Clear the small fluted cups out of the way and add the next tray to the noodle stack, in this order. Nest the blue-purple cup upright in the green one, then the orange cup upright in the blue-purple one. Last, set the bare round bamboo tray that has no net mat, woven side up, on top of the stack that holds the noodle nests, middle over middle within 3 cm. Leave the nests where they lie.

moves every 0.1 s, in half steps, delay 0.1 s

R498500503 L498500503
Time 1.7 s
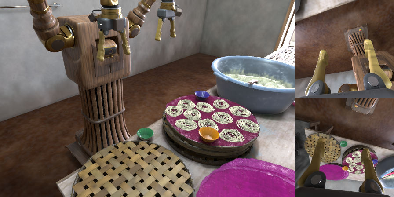C530 R470551416500600500572500569100e397481441 L524549484500600500428500431100e520483563

R496502502 L498502503
R496512502e531530485 L498514503e510526473
R496528502e531546485 L498528503e510542473
R499546502e531562485 L498546503e510556473
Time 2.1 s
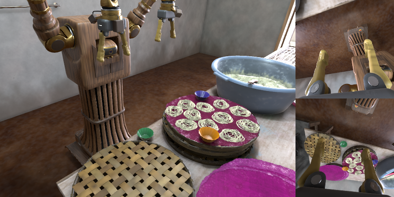C530 R470552416500600500572500569100e397482441 L524550485500600500428500431100e520484563

R499558502e532568483 L499558502e511562471
R498560503e530570482 L499560502e511564471
R498558503e529568484 L497558500e511564471
R498554503e528568486 L496554502e510562473
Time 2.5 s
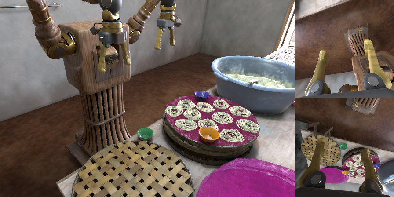C530 R470562416500600500572500569100e397490441 L524560485500600500428500431100e520492562

R498552503e528566486 L498550503e510562473
R496548502e528566486 L498548503e509562474
R496550502e528566486 L499548502e509562474
R497548500e528566486 L499550502e509562474
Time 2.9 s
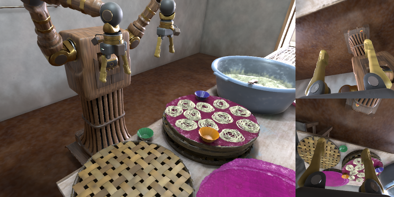C530 R470571416500600500572500569100e397499441 L524569485500600500428500431100e520501562

R499550502e528566486 L498550503e509562474
R499548502e528566486 L498550503e510562475
R498542503e527564487 L498542503e509560474
R498530503e525558489 L499530502e508554476
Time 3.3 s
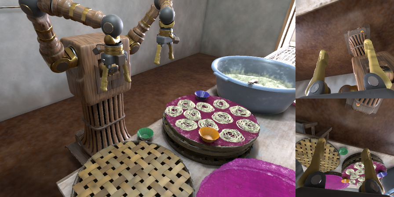C530 R470580416500600500572500569100e397508441 L524578485500600500428500431100e520510562

Le508538476
hold
hold
L496500502
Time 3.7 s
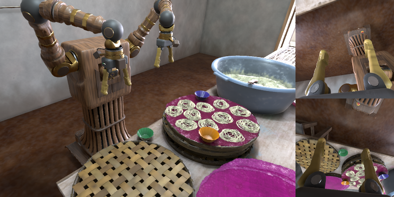C530 R471583416500600500572500569100e397514441 L524581485500600500428500431100e520516562

hold
hold
R496500495500508497500 L512502487494502495486
R495500489497516493500 L528506468487504491500
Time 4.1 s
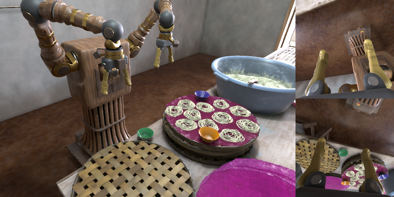C530 R470583416500600500572500569100e397514441 L524581484500600500428500431100e520516562

R494498481497528490500 L548510444480506483500
R493498475495536486500 L563512427474508478500
R492498470496540485500 L571512416470508476500e521526444
R493498468495542484500 L576512409467510474500e525530442
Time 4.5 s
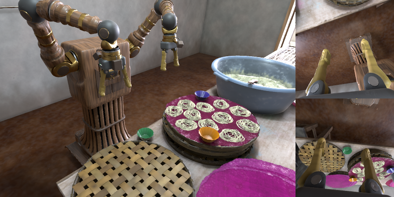C530 R470583412506600498583497556100e395513442 L532583474510599488425499434086e521516559

R493498468496544485500 L580514407466510473500e526534440
R492498467495544484500 L580514407466510473500e525534439
R492498467495544484500 L575512411467510474500e522536439
R492498467495544484500 L571510416469508475500e522538439
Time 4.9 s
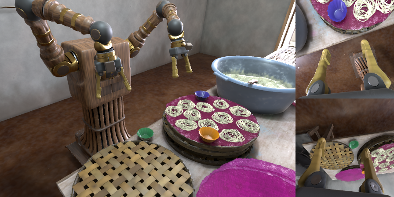C530 R469583406514599493594489533100e392512443 L546586458523592469421499438086e523520553

R492496467496544485500 L560510427472508477500e519538442
R492496467496544485500 L551508440475506480500e518536449
R492498467495544484500 L536504457482504484500
R492498467495544484500 L524502470487504491500
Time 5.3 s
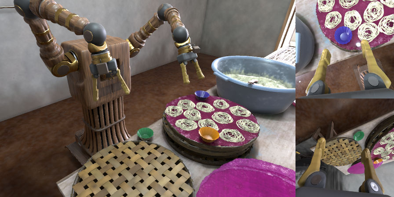C530 R468583400520597486598481508100e390510446 L557587446532583455419500442086e525523547

R491498469495544484500 L513500485492502494500
R492496470495540486500
R492496477495532489500
R495498484496524492500
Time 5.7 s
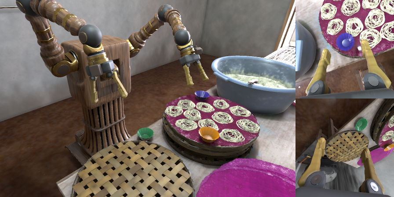C530 R467583394524594477595472484100e390509449 L559588442534580451418500443086e525524545

R496498492499514494500
R497498498
hold
hold
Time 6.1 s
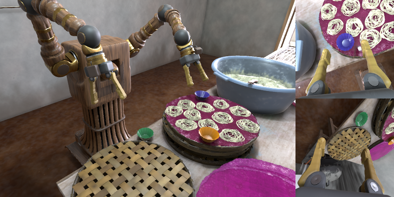C530 R467583392525593475592469476100e391508451 L559588442534580450418500443086e525524545

hold
hold
hold
R496498505 L495498504
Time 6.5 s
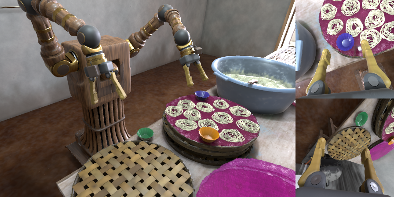C530 R467583392525593475592469476100e391508451 L559588442534580450418500443086e525524545

hold
hold
hold
L498498503
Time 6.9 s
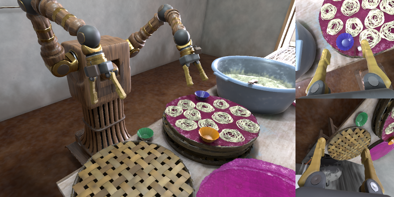C530 R466583393525593475592469476100e391508451 L559588443534580450418500443086e525524545

hold
hold
L504512495
L511528485
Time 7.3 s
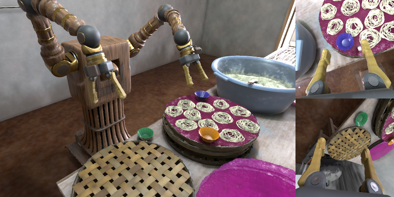C530 R466583393525593475592469476100e391508451 L559588443534580450418500443086e525524545

L516548475
L518556471
L517550473
L514538481
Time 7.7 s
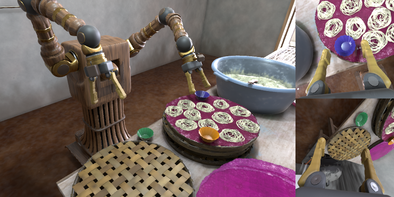C530 R466583393525593475592469476100e391508451 L562596438534580451418500443086e526527540

L508522489
hold
L497502500
hold
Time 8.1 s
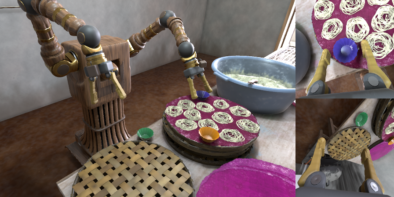C530 R466583393525593475592469476100e391508451 L564600436534580451418500443086e527531536

hold
R498498499501508496500 L498498503501500498470
R501498496503514490500 L496494502
R501498491506522482500 L494474501
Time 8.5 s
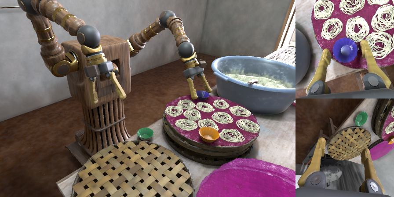C530 R467583392526593474591468474100e391508451 L564600436534580451418500443078e527531536

R502498487508528476500 L485454497500502500500
R503498485508534471500e508514471 L460442481498506499500e499514477
R505498484508536471500 L431446462498512499500
R505498484508536471500 L405466444500516500500
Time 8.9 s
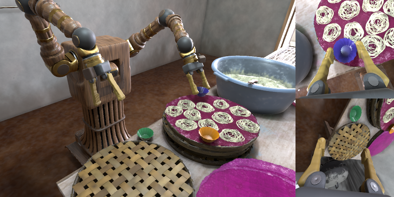C530 R468583390534590473580457458100e389508451 L560593433534580450417500445061e526529536

R503498482510536470500 L391484436500518500500
R503498482510536470500 L384498431500520500500
R503498482511536471500 L382502431500520500500
R506498482510536473500 L383502430500522500500e470540422
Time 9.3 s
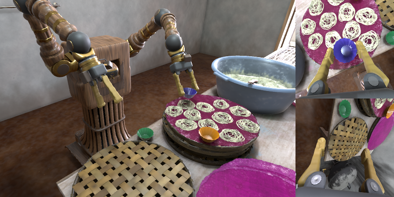C530 R469583386543585470560448439100e387508451 L542590422528580447411501454061e520528529

R506498482508536471500 L382502431500522500500e469546423
R503498482508536471500 L383504433497520500500e468550422
R503498482510536470500 L383504433497520500500
R503496482510536470500 L382506431497520500500
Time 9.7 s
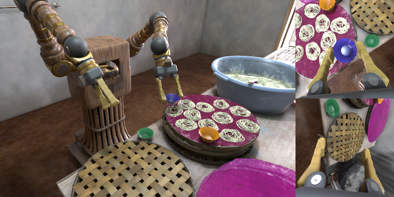C530 R470583383550579464536444425100e388508451 L523591409522580444406501465061e513531518

R503498482510536470500 L385514434500522500500
R503498482508536471500 L396536442500524500500
R503498482510536473500 L412560451500524500500
R503498482510536473500 L442576471497522500500
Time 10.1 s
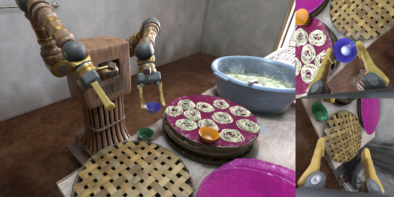C530 R470583379555572457508444417100e388507452 L504595398514581442403501478061e503537507

R503496482510536470500 L469578488497516500500
R503498482508536471500 L488566499497512500500
R502498484509534474500 L495548504500508500500e521554481
R502498487508528479500 L496526505
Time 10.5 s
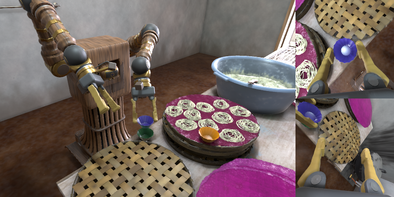C530 R471582376557565449481450415100e391507453 L499608394508580440401500487061e502543502

R501496491505520484500 L498510506
R498498496503512490500
hold
hold
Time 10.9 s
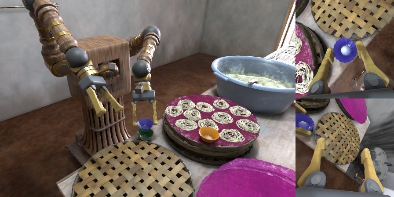C530 R472582374556561445467455417100e394507453 L499610395507580441401500488061e504545502

hold
L498516503
L499534504
L498548503
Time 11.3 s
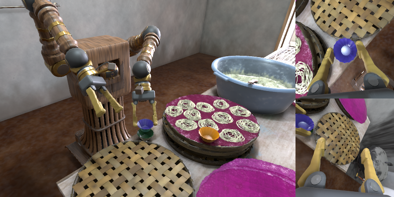C530 R472582374556561445466456417100e393507453 L499612395507580441401500488061e504546502

L499544504
L498528503
L499512504
hold
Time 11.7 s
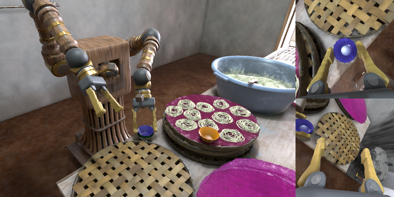C530 R472583374556561445467456417100e393507453 L499619394507580441401500488061e504548500

hold
hold
hold
R499498502500500500486 L496498505500500500523
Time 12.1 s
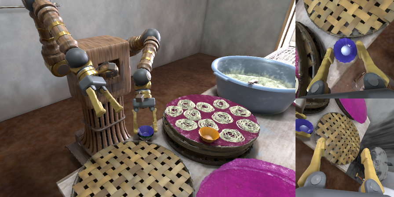C530 R472582374556561445467456417100e393507453 L499619394507580441401500488061e504549500

hold
hold
hold
L496486505
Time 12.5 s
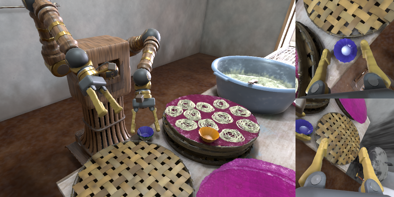C530 R472582374556561445467456417086e394507453 L499619395507580441401500488084e504549500

L497464510
R510498503500500497500 L500438524
R532500503503502492500 L504416542503500500500
R561504505507504487500 L509412566507500500500e537464541
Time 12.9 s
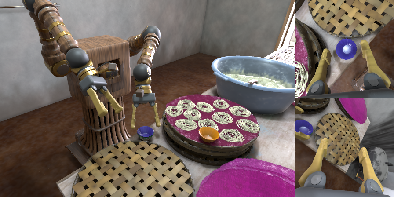C530 R473582374557561445466456417086e394507453 L499612396507580441401500488084e504546502

R589508503509506481500 L521422590512502501500
R612510505510506475500 L529440610513502502500
R624512506512508474500 L535452619516502502500
R627514506513508472500 L536460625519500501500
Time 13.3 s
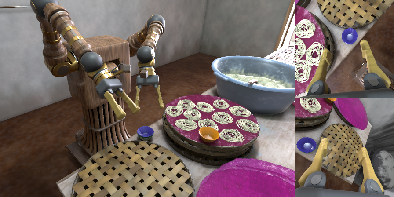C530 R489584374561558446459465416086e402510449 L503600411507584446401501489084e510534513

R630512505513508472500 L537464626520500502500e558484574
R630512505512508469500 L538466629520500502500e558490577
R630512505512508469500 L539466627520502502500
R625512504511508471500 L539466627520502502500
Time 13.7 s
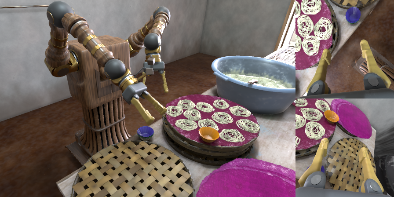C530 R512587374567551447450479416086e417518445 L510594432506589455401501489084e518526530

R620512505513508472500 L537466626520502502500
R610510505510506475500 L537466626520500502500
R592508505509506477500 L536466620520500502500e536508570
R571506504506504482500 L531470607518500503500e532514558
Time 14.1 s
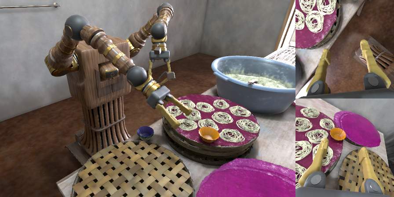C530 R532589375572545447444493417086e431529443 L517588454504593464401500490084e524522547

R549504504505504486500 L523478584513500502500e526516539
R528500503 L513486557512500501500
R512498501 L508492530507500500500
hold
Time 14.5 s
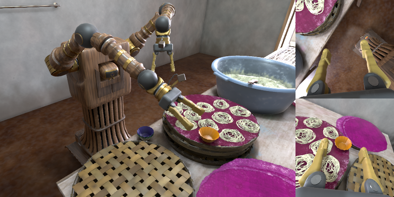C530 R542590375574541447442499418086e439536444 L521584467503596471400500490084e528522559

hold
hold
hold
hold
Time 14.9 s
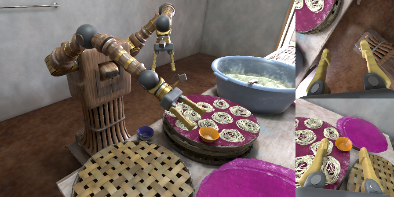C530 R542590375574541447442499418086e440536444 L521584467503596472400500490084e528523560

hold
hold
R491500499
hold
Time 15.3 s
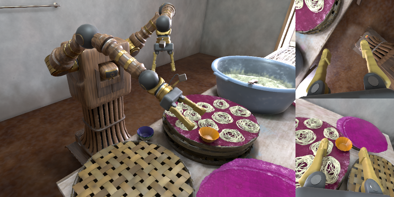C530 R542590375574541447442499418086e440536444 L521584467503596472400500490084e528523560

hold
hold
hold
R503510492
R516520482501502498500
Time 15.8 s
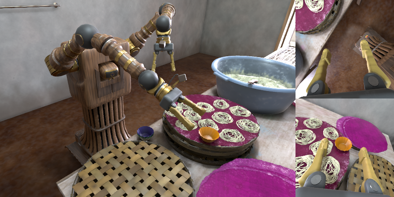C530 R542590375574541447442499418086e439536443 L521584467503596472400500490084e528523560

R530532472
R536536467
R533532475
R525526483
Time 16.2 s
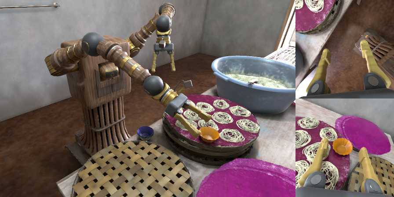C530 R547595370574541447442500419086e446546443 L521584467503596472400500490084e528523560

R511514495
hold
hold
hold
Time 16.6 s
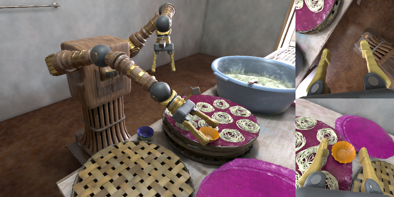C530 R553598367574541447442500419086e451556444 L521584467503596472400500490084e528523560

hold
R483498503501502498470
hold
hold
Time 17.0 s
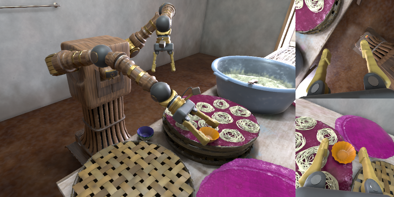C530 R553598367574541447442501419077e451556444 L521584467503596472400500490084e528523560

hold
hold
hold
R482496504
R477480508498500499500
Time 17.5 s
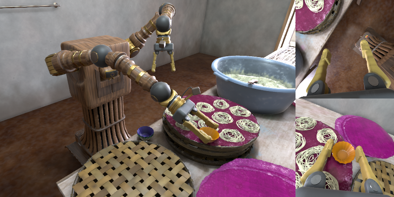C530 R553598367574541447441501419060e451556444 L521584467503596472400500490084e528523560

R469460512
R446450520498502499500
R424454534500504500500
R403472546500506500500e437414491
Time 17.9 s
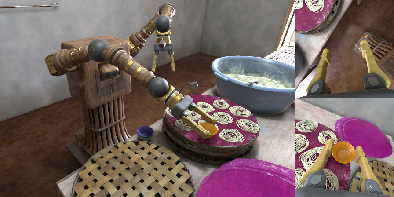C530 R550593369574540446441500419060e448548444 L521584467503596472400500490084e528523560

R390492553500506500500
R383506559500506500500
R382510560502506501500
R382514560502508501500e440458494
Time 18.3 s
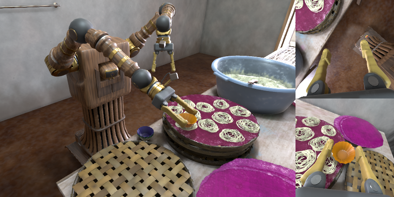C530 R533590377573539444439500421060e432530443 L521584467503596472400500490084e528522560

R383520559502508501500e448468497
R387534554502510501500
R396546551500510500500
R419558540500508500500e480522456
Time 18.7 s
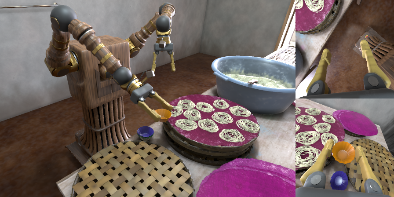C530 R513593387570540441435501424060e419520443 L521584467503596472400500490084e528523560

R443566531500508500500e500538448
R464560519
R478546514
R489524509
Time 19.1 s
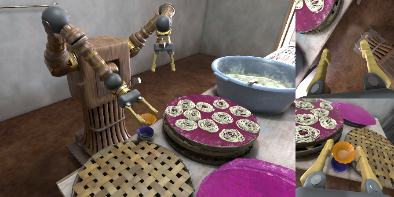C530 R502603393567540438432501427060e415522437 L521584467503596472400500490084e528522560

hold
R496502502
hold
hold
R499516502
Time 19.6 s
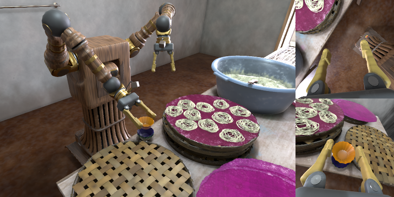C530 R501606394567540437432501427060e415524436 L521584467503596472400500490084e528522560

R498534503
R498544503
R498540503
R498526503
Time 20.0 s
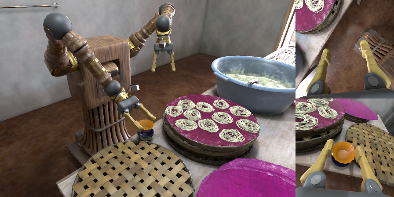C530 R501611394567540437432501427060e417527433 L521584467503596472400500490084e528522560

hold
hold
hold
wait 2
R499498502
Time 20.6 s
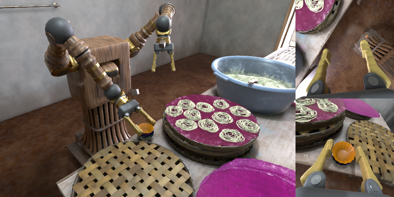C530 R501614394567540437432501427060e418529431 L521584467503596472400500490084e528522560

hold
hold
R500502503
R499506504
R499506504
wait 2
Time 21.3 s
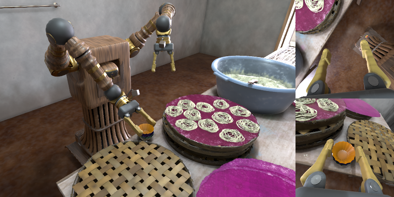C530 R501615394567540437432501427060e419530431 L521584467503596472400500490084e528522560

hold
R499498502500502500539
hold
R499498502
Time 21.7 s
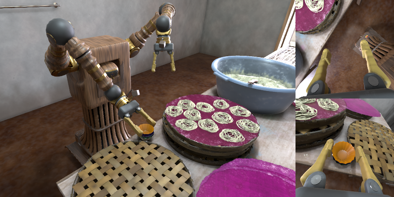C530 R501616394567540437431501427065e419530431 L521584467503596472400500490084e528522560

hold
hold
hold
R499496502
R496480502e508500506
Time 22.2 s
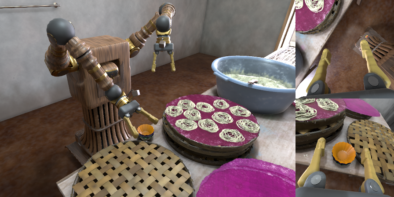C530 R501616394567540437431501428099e419530431 L521584467503596472400500490084e528522560

R494460498499498502500e498486513
R494444474495498506500
R497440443491498513500
R505452412485498517500
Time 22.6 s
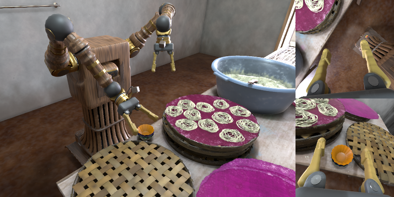C530 R501611393567540437432499427099e417526434 L521584467503596472400500490084e528523560

R514470396482498521500
R527486388480498525500e564540500
R541494389481498526500e586554503
R558498396478498526500e606572510
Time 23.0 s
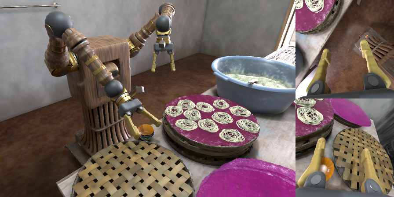C530 R503605376562542434434484427099e419525436 L521584467503596472400500490084e528522560

R570502403480498525500e620590515
R575504411480498525500
R574504415480498525500
R566504429482498521500
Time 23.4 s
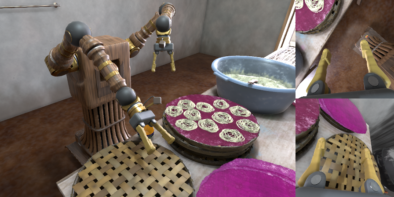C530 R514605357556543430438466429099e435535439 L521584467503596472400500490084e528522560

R562500446484498518500
R550496465488498513500
R539496487491496509500
R520500502
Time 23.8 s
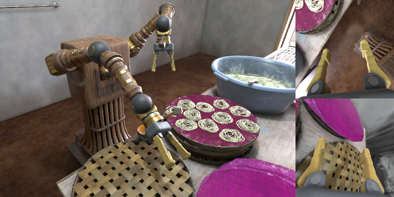C530 R525605344551543426444452433099e451554444 L521584467503596472400500490084e528522560

hold
hold
hold
hold
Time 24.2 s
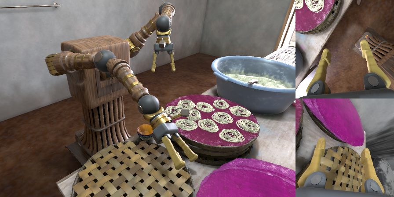C530 R530606344552543426446450433099e454562445 L521584467503596472400500490084e528522560

hold
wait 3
R486510502498500499500
R490526500
R493538500498498499500
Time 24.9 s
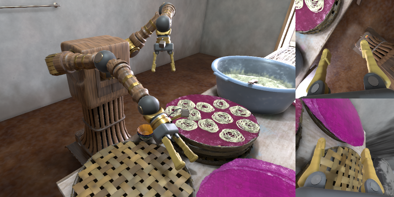C530 R530607344552543426446449433099e454562445 L521584467503596472400500490084e528522560

R492540501
R489532505
R485522504498500499500
R468508507
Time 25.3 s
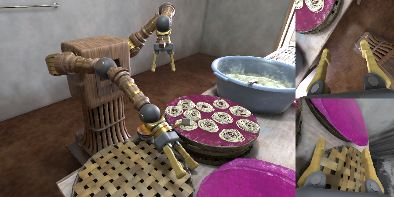C530 R531614343552543426446449433099e454569443 L521584467503596472400500490084e528522560

R450502508
R435498515
R429502520
R430504526
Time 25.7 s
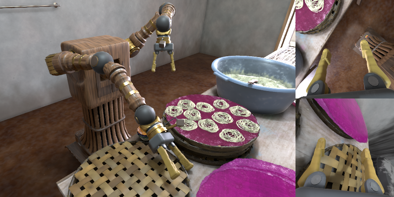C530 R526615344553542426446449433099e452562441 L521584467503596472400500490084e528522560

R432504525
R434504523500498503500
R438502521e470484476
R445502517e479494482
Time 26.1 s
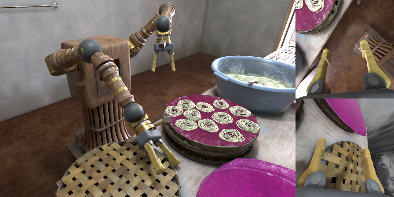C530 R516615348553542426446449433099e442549436 L521584467503596472400500490084e528522560

R458502514500498500500e488504486
Re498516489
R485500504
hold
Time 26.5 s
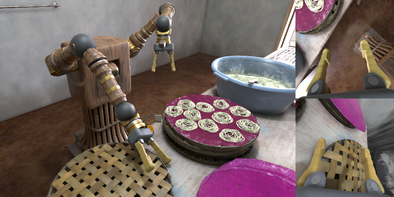C530 R510615350554542427447449432099e437543434 L521584467503596472400500490084e528523560

hold
hold
R484498505
R471498509
R460498511
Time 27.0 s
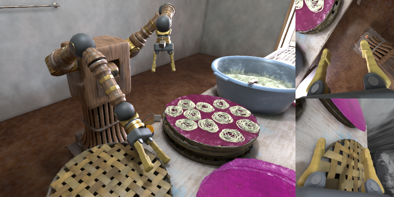C530 R509615350554542427447449432099e436543434 L521584467503596472400500490084e528523560

R457498511
R460500511
R466502510
R478500506
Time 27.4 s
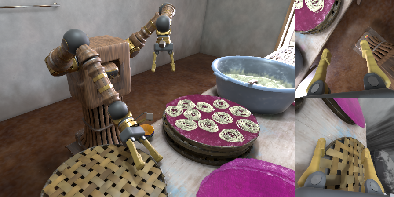C530 R503615352554542427447449432099e431539432 L521584467503596472400500490084e528523560

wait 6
R497498500
hold
hold
R497474500
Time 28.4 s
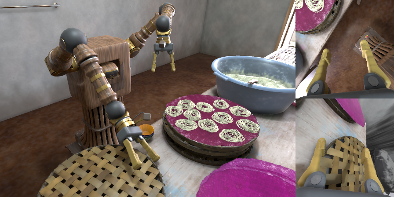C530 R501616352554542427447449432099e429538432 L521584467503596472400500490084e528523560

R494446501
R488412503498498503500
R476398510495496506500
R448420517488488516500
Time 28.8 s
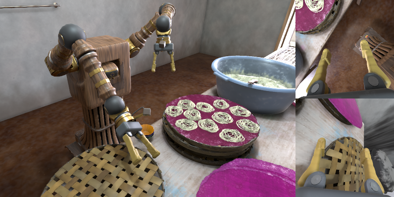C530 R500608352554542427447449432099e428534434 L521584467503596472400500490084e528523560

R421454524481482523500
R401484527477478528500e441472489
R396496531476476530500e441478487
R395500532477474532500e439482488
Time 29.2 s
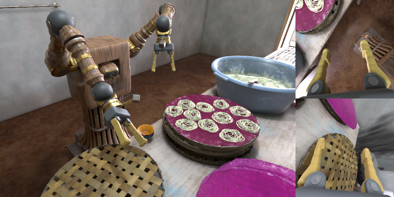C530 R489598355555542428460437433099e417523437 L521584467503596472400500490084e528523560

R393504531477474532500e439486488
R393504531477474532500
R395504532477474532500
R395502532477474532500
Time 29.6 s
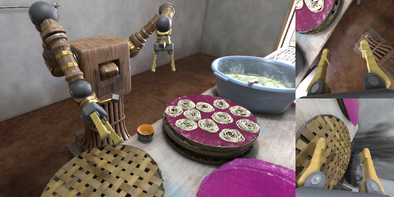C530 R471599360558542430483423439099e403517438 L521584467503596472400500490084e528522560

R393504531477476532500
R393502531475476531500e444494502
R393506531475476531500e449496502
R398516528472476529500e458506489
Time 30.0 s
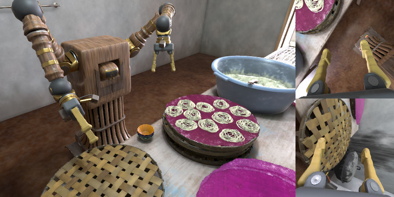C530 R453599366560544433507414450099e389514440 L521584467503596472400500490084e528522560

R409532520468478521500e473522468
R439556510464484506500
R468576499463490490500
R493588490464496479500
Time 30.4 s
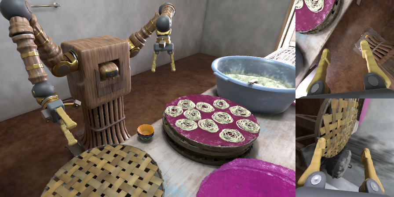C530 R438604369564539433524408469099e381515438 L521584467503596472400500490084e528523560

R506588482464498471500
R515574476466500468500
R519556474468502469500
R518534476474502474500
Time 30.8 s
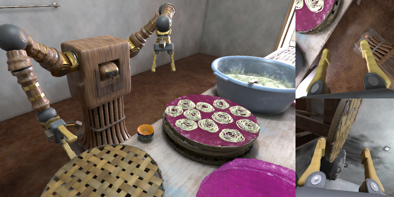C530 R439619367569515429511401490099e382537417 L521584467503596472400500490084e528523560

R516520482480500480500
R511508488
hold
hold
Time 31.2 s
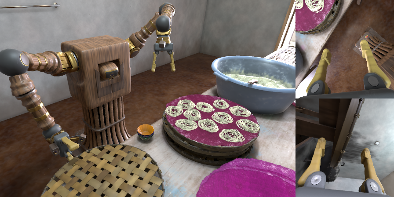C530 R442624363569497428498400503099e383553409 L521584467503596472400500490084e528523560

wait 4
R498496503
hold
hold
R499498502
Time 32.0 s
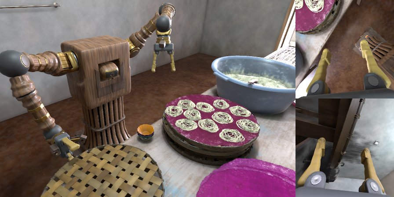C530 R443624363570496428498400503099e383553409 L521584467503596472400500490084e528523560

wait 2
R499498502500500500460
R498498503500500500460
R498498503500500500460
R498498503498500499460
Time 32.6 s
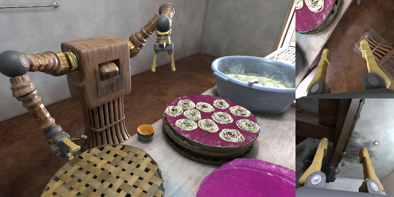C530 R443624363570496428498400503079e383553409 L521584467503596472400500490084e528523560

R499498502498500499460
R499498502500500500460
R499498502500500500469
hold
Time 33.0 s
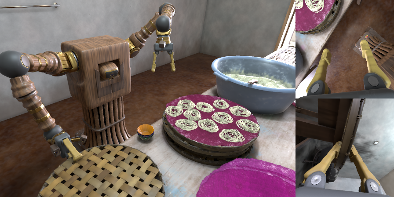C530 R443624363570495428497400504015e383553409 L521584467503596472400500490084e528523560

hold
R496502502
R496490502
R497468500
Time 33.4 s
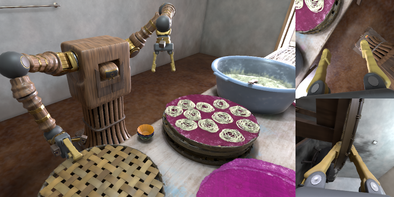C530 R443624363569493428496400505014e383554409 L521584467503596472400500490084e528523560

R502438501504502501500
R506410499503502500500e502430531
R512392501500500500500
R520380502498500499500
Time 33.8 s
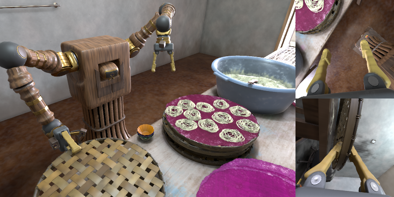C530 R444613362569492428495400505010e381547412 L521584467503596472400500490084e528523560

R529374508498498499500
R536368511498496496500
R552374520495492494500
R568388532493490493500e533452539
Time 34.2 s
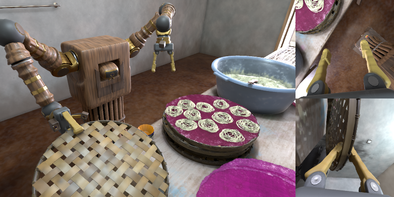C530 R449592363570492429494400506007e379531422 L521584467503596472400500490084e528523560

R588414546493486493500e551468525
R600440560494482495500e566486511
R608462569495478496500e574500500
R613476572496478495500e581508494
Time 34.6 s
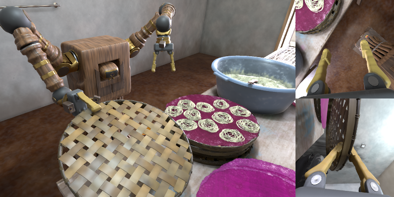C530 R464578371575488435491401508006e383522430 L521584467503596472400500490084e528523560

R614482575498476496500e586512493
R614484575498478496500
R614484575497476498500
R614484575498478496500
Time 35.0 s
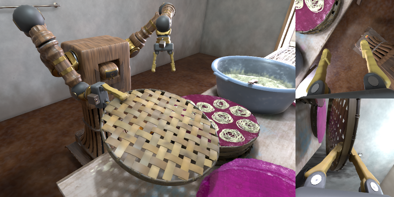C530 R485575383583487446488401507006e394521432 L521584467503596472400500490084e528522560

R614486575498478496500
R612484574498478496500e591524507
R612484574496478495500
R610486573496478495500
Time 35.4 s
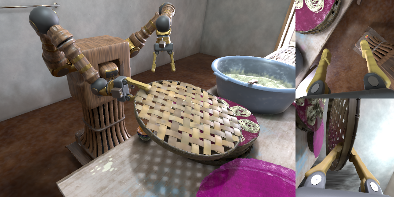C530 R505573396589486457487401506006e406521434 L521584467503596472400500490084e528522560

R607492570498478496500
R601502566498480496500
R588508556498482496500
R570512543497486498500e569548501
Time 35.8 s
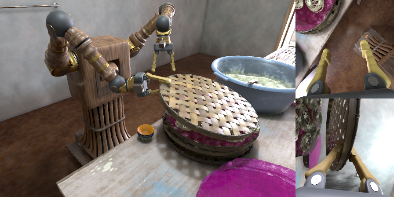C530 R524573407594484469485401504006e418524437 L521584467503596472400500490084e528522560

R544508527
R521504515498496499500
R505500506500498497500
hold
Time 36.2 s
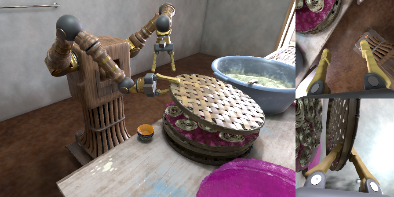C530 R532575412595484474485401504006e425528438 L521584467503596472400500490084e528523560

hold
hold
R496510502498500496500
R495524504497500493500
R495540504
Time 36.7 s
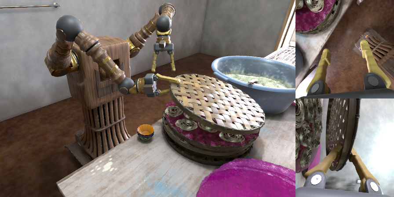C530 R532576412595483474484401504006e426529438 L521584467503596472400500490084e528523560

R496544505497500493500
R498540503
R496530502
R496516502
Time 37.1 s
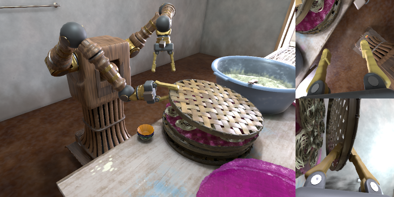C530 R531583412595480474481402505006e429534435 L521584467503596472400500490084e528523560

hold
hold
R499498502
hold
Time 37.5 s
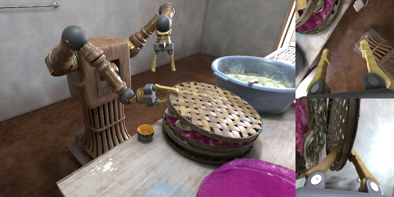C530 R531586412594480474481402506006e430536434 L521584467503596472400500490084e528523560

hold
R499498502501502508540
R499500502505502516540
R500500503507500527540
R500502503510500534540
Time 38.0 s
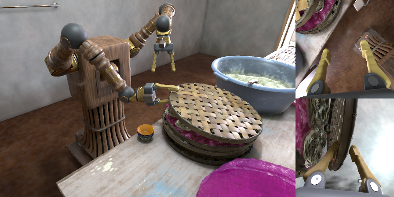C530 R531586412595486473486401504037e430534435 L521584467503596472400500490084e528523560

R500502503511500540540
R500502503513500544532e494470528
R499502502513500544500
R498502503513500544500
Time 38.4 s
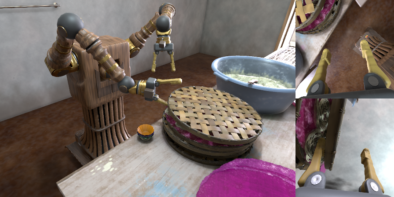C530 R532587412596510473510401497100e426527440 L521584467503596472400500490084e528523560

R492506504513500544500
R488510506513500544500
R488512506513500544500
R490516507512500545500
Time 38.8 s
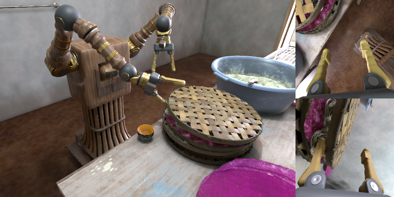C530 R531588412590536475535407490100e423521446 L521584467503596472400500490084e528523560

R495516504512500545500
R500516503510500544500
R504516501511500543500
R500514503511500543500
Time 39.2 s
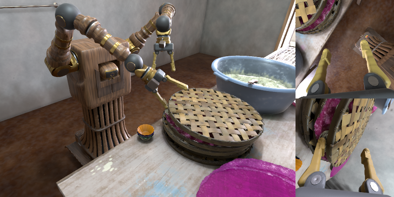C530 R531591412577560478558420484100e423520447 L521584467503596472400500490084e528523560

R479502509512500538500
R454484516509500531500
R433458521506500519500
R426438523
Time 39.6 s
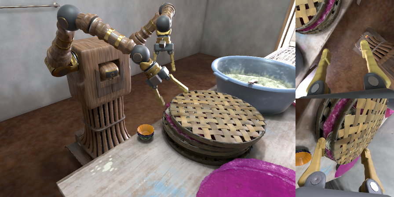C530 R527591413562577483574436479099e424520447 L521584467503596472400500490084e528523560

R436436520e456480493
R451448516
R471468509
hold
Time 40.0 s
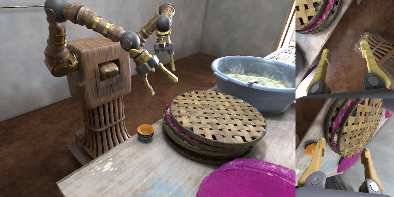C530 R517581416560578483575437479100e413513450 L521584467503596472400500490084e528522560

R495494504
hold
hold
hold
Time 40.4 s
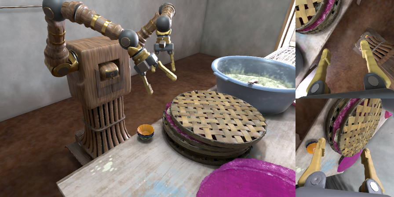C530 R516580416560578483575438479100e412513450 L521584467503596472400500490084e528522560

hold
hold
hold
hold
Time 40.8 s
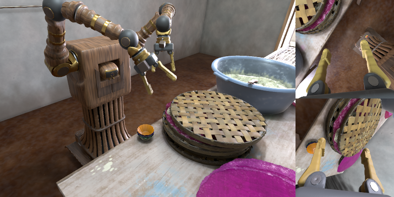C530 R516580416560578483575438479100e412513450 L521584467503596472400500490084e528522560

hold
hold
hold
hold
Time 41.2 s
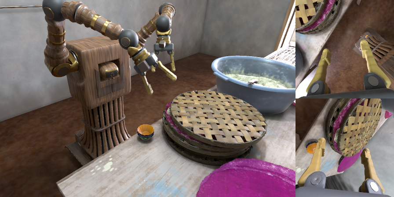C530 R516580416560578483575438479100e412513450 L521584467503596472400500490084e528522560

done
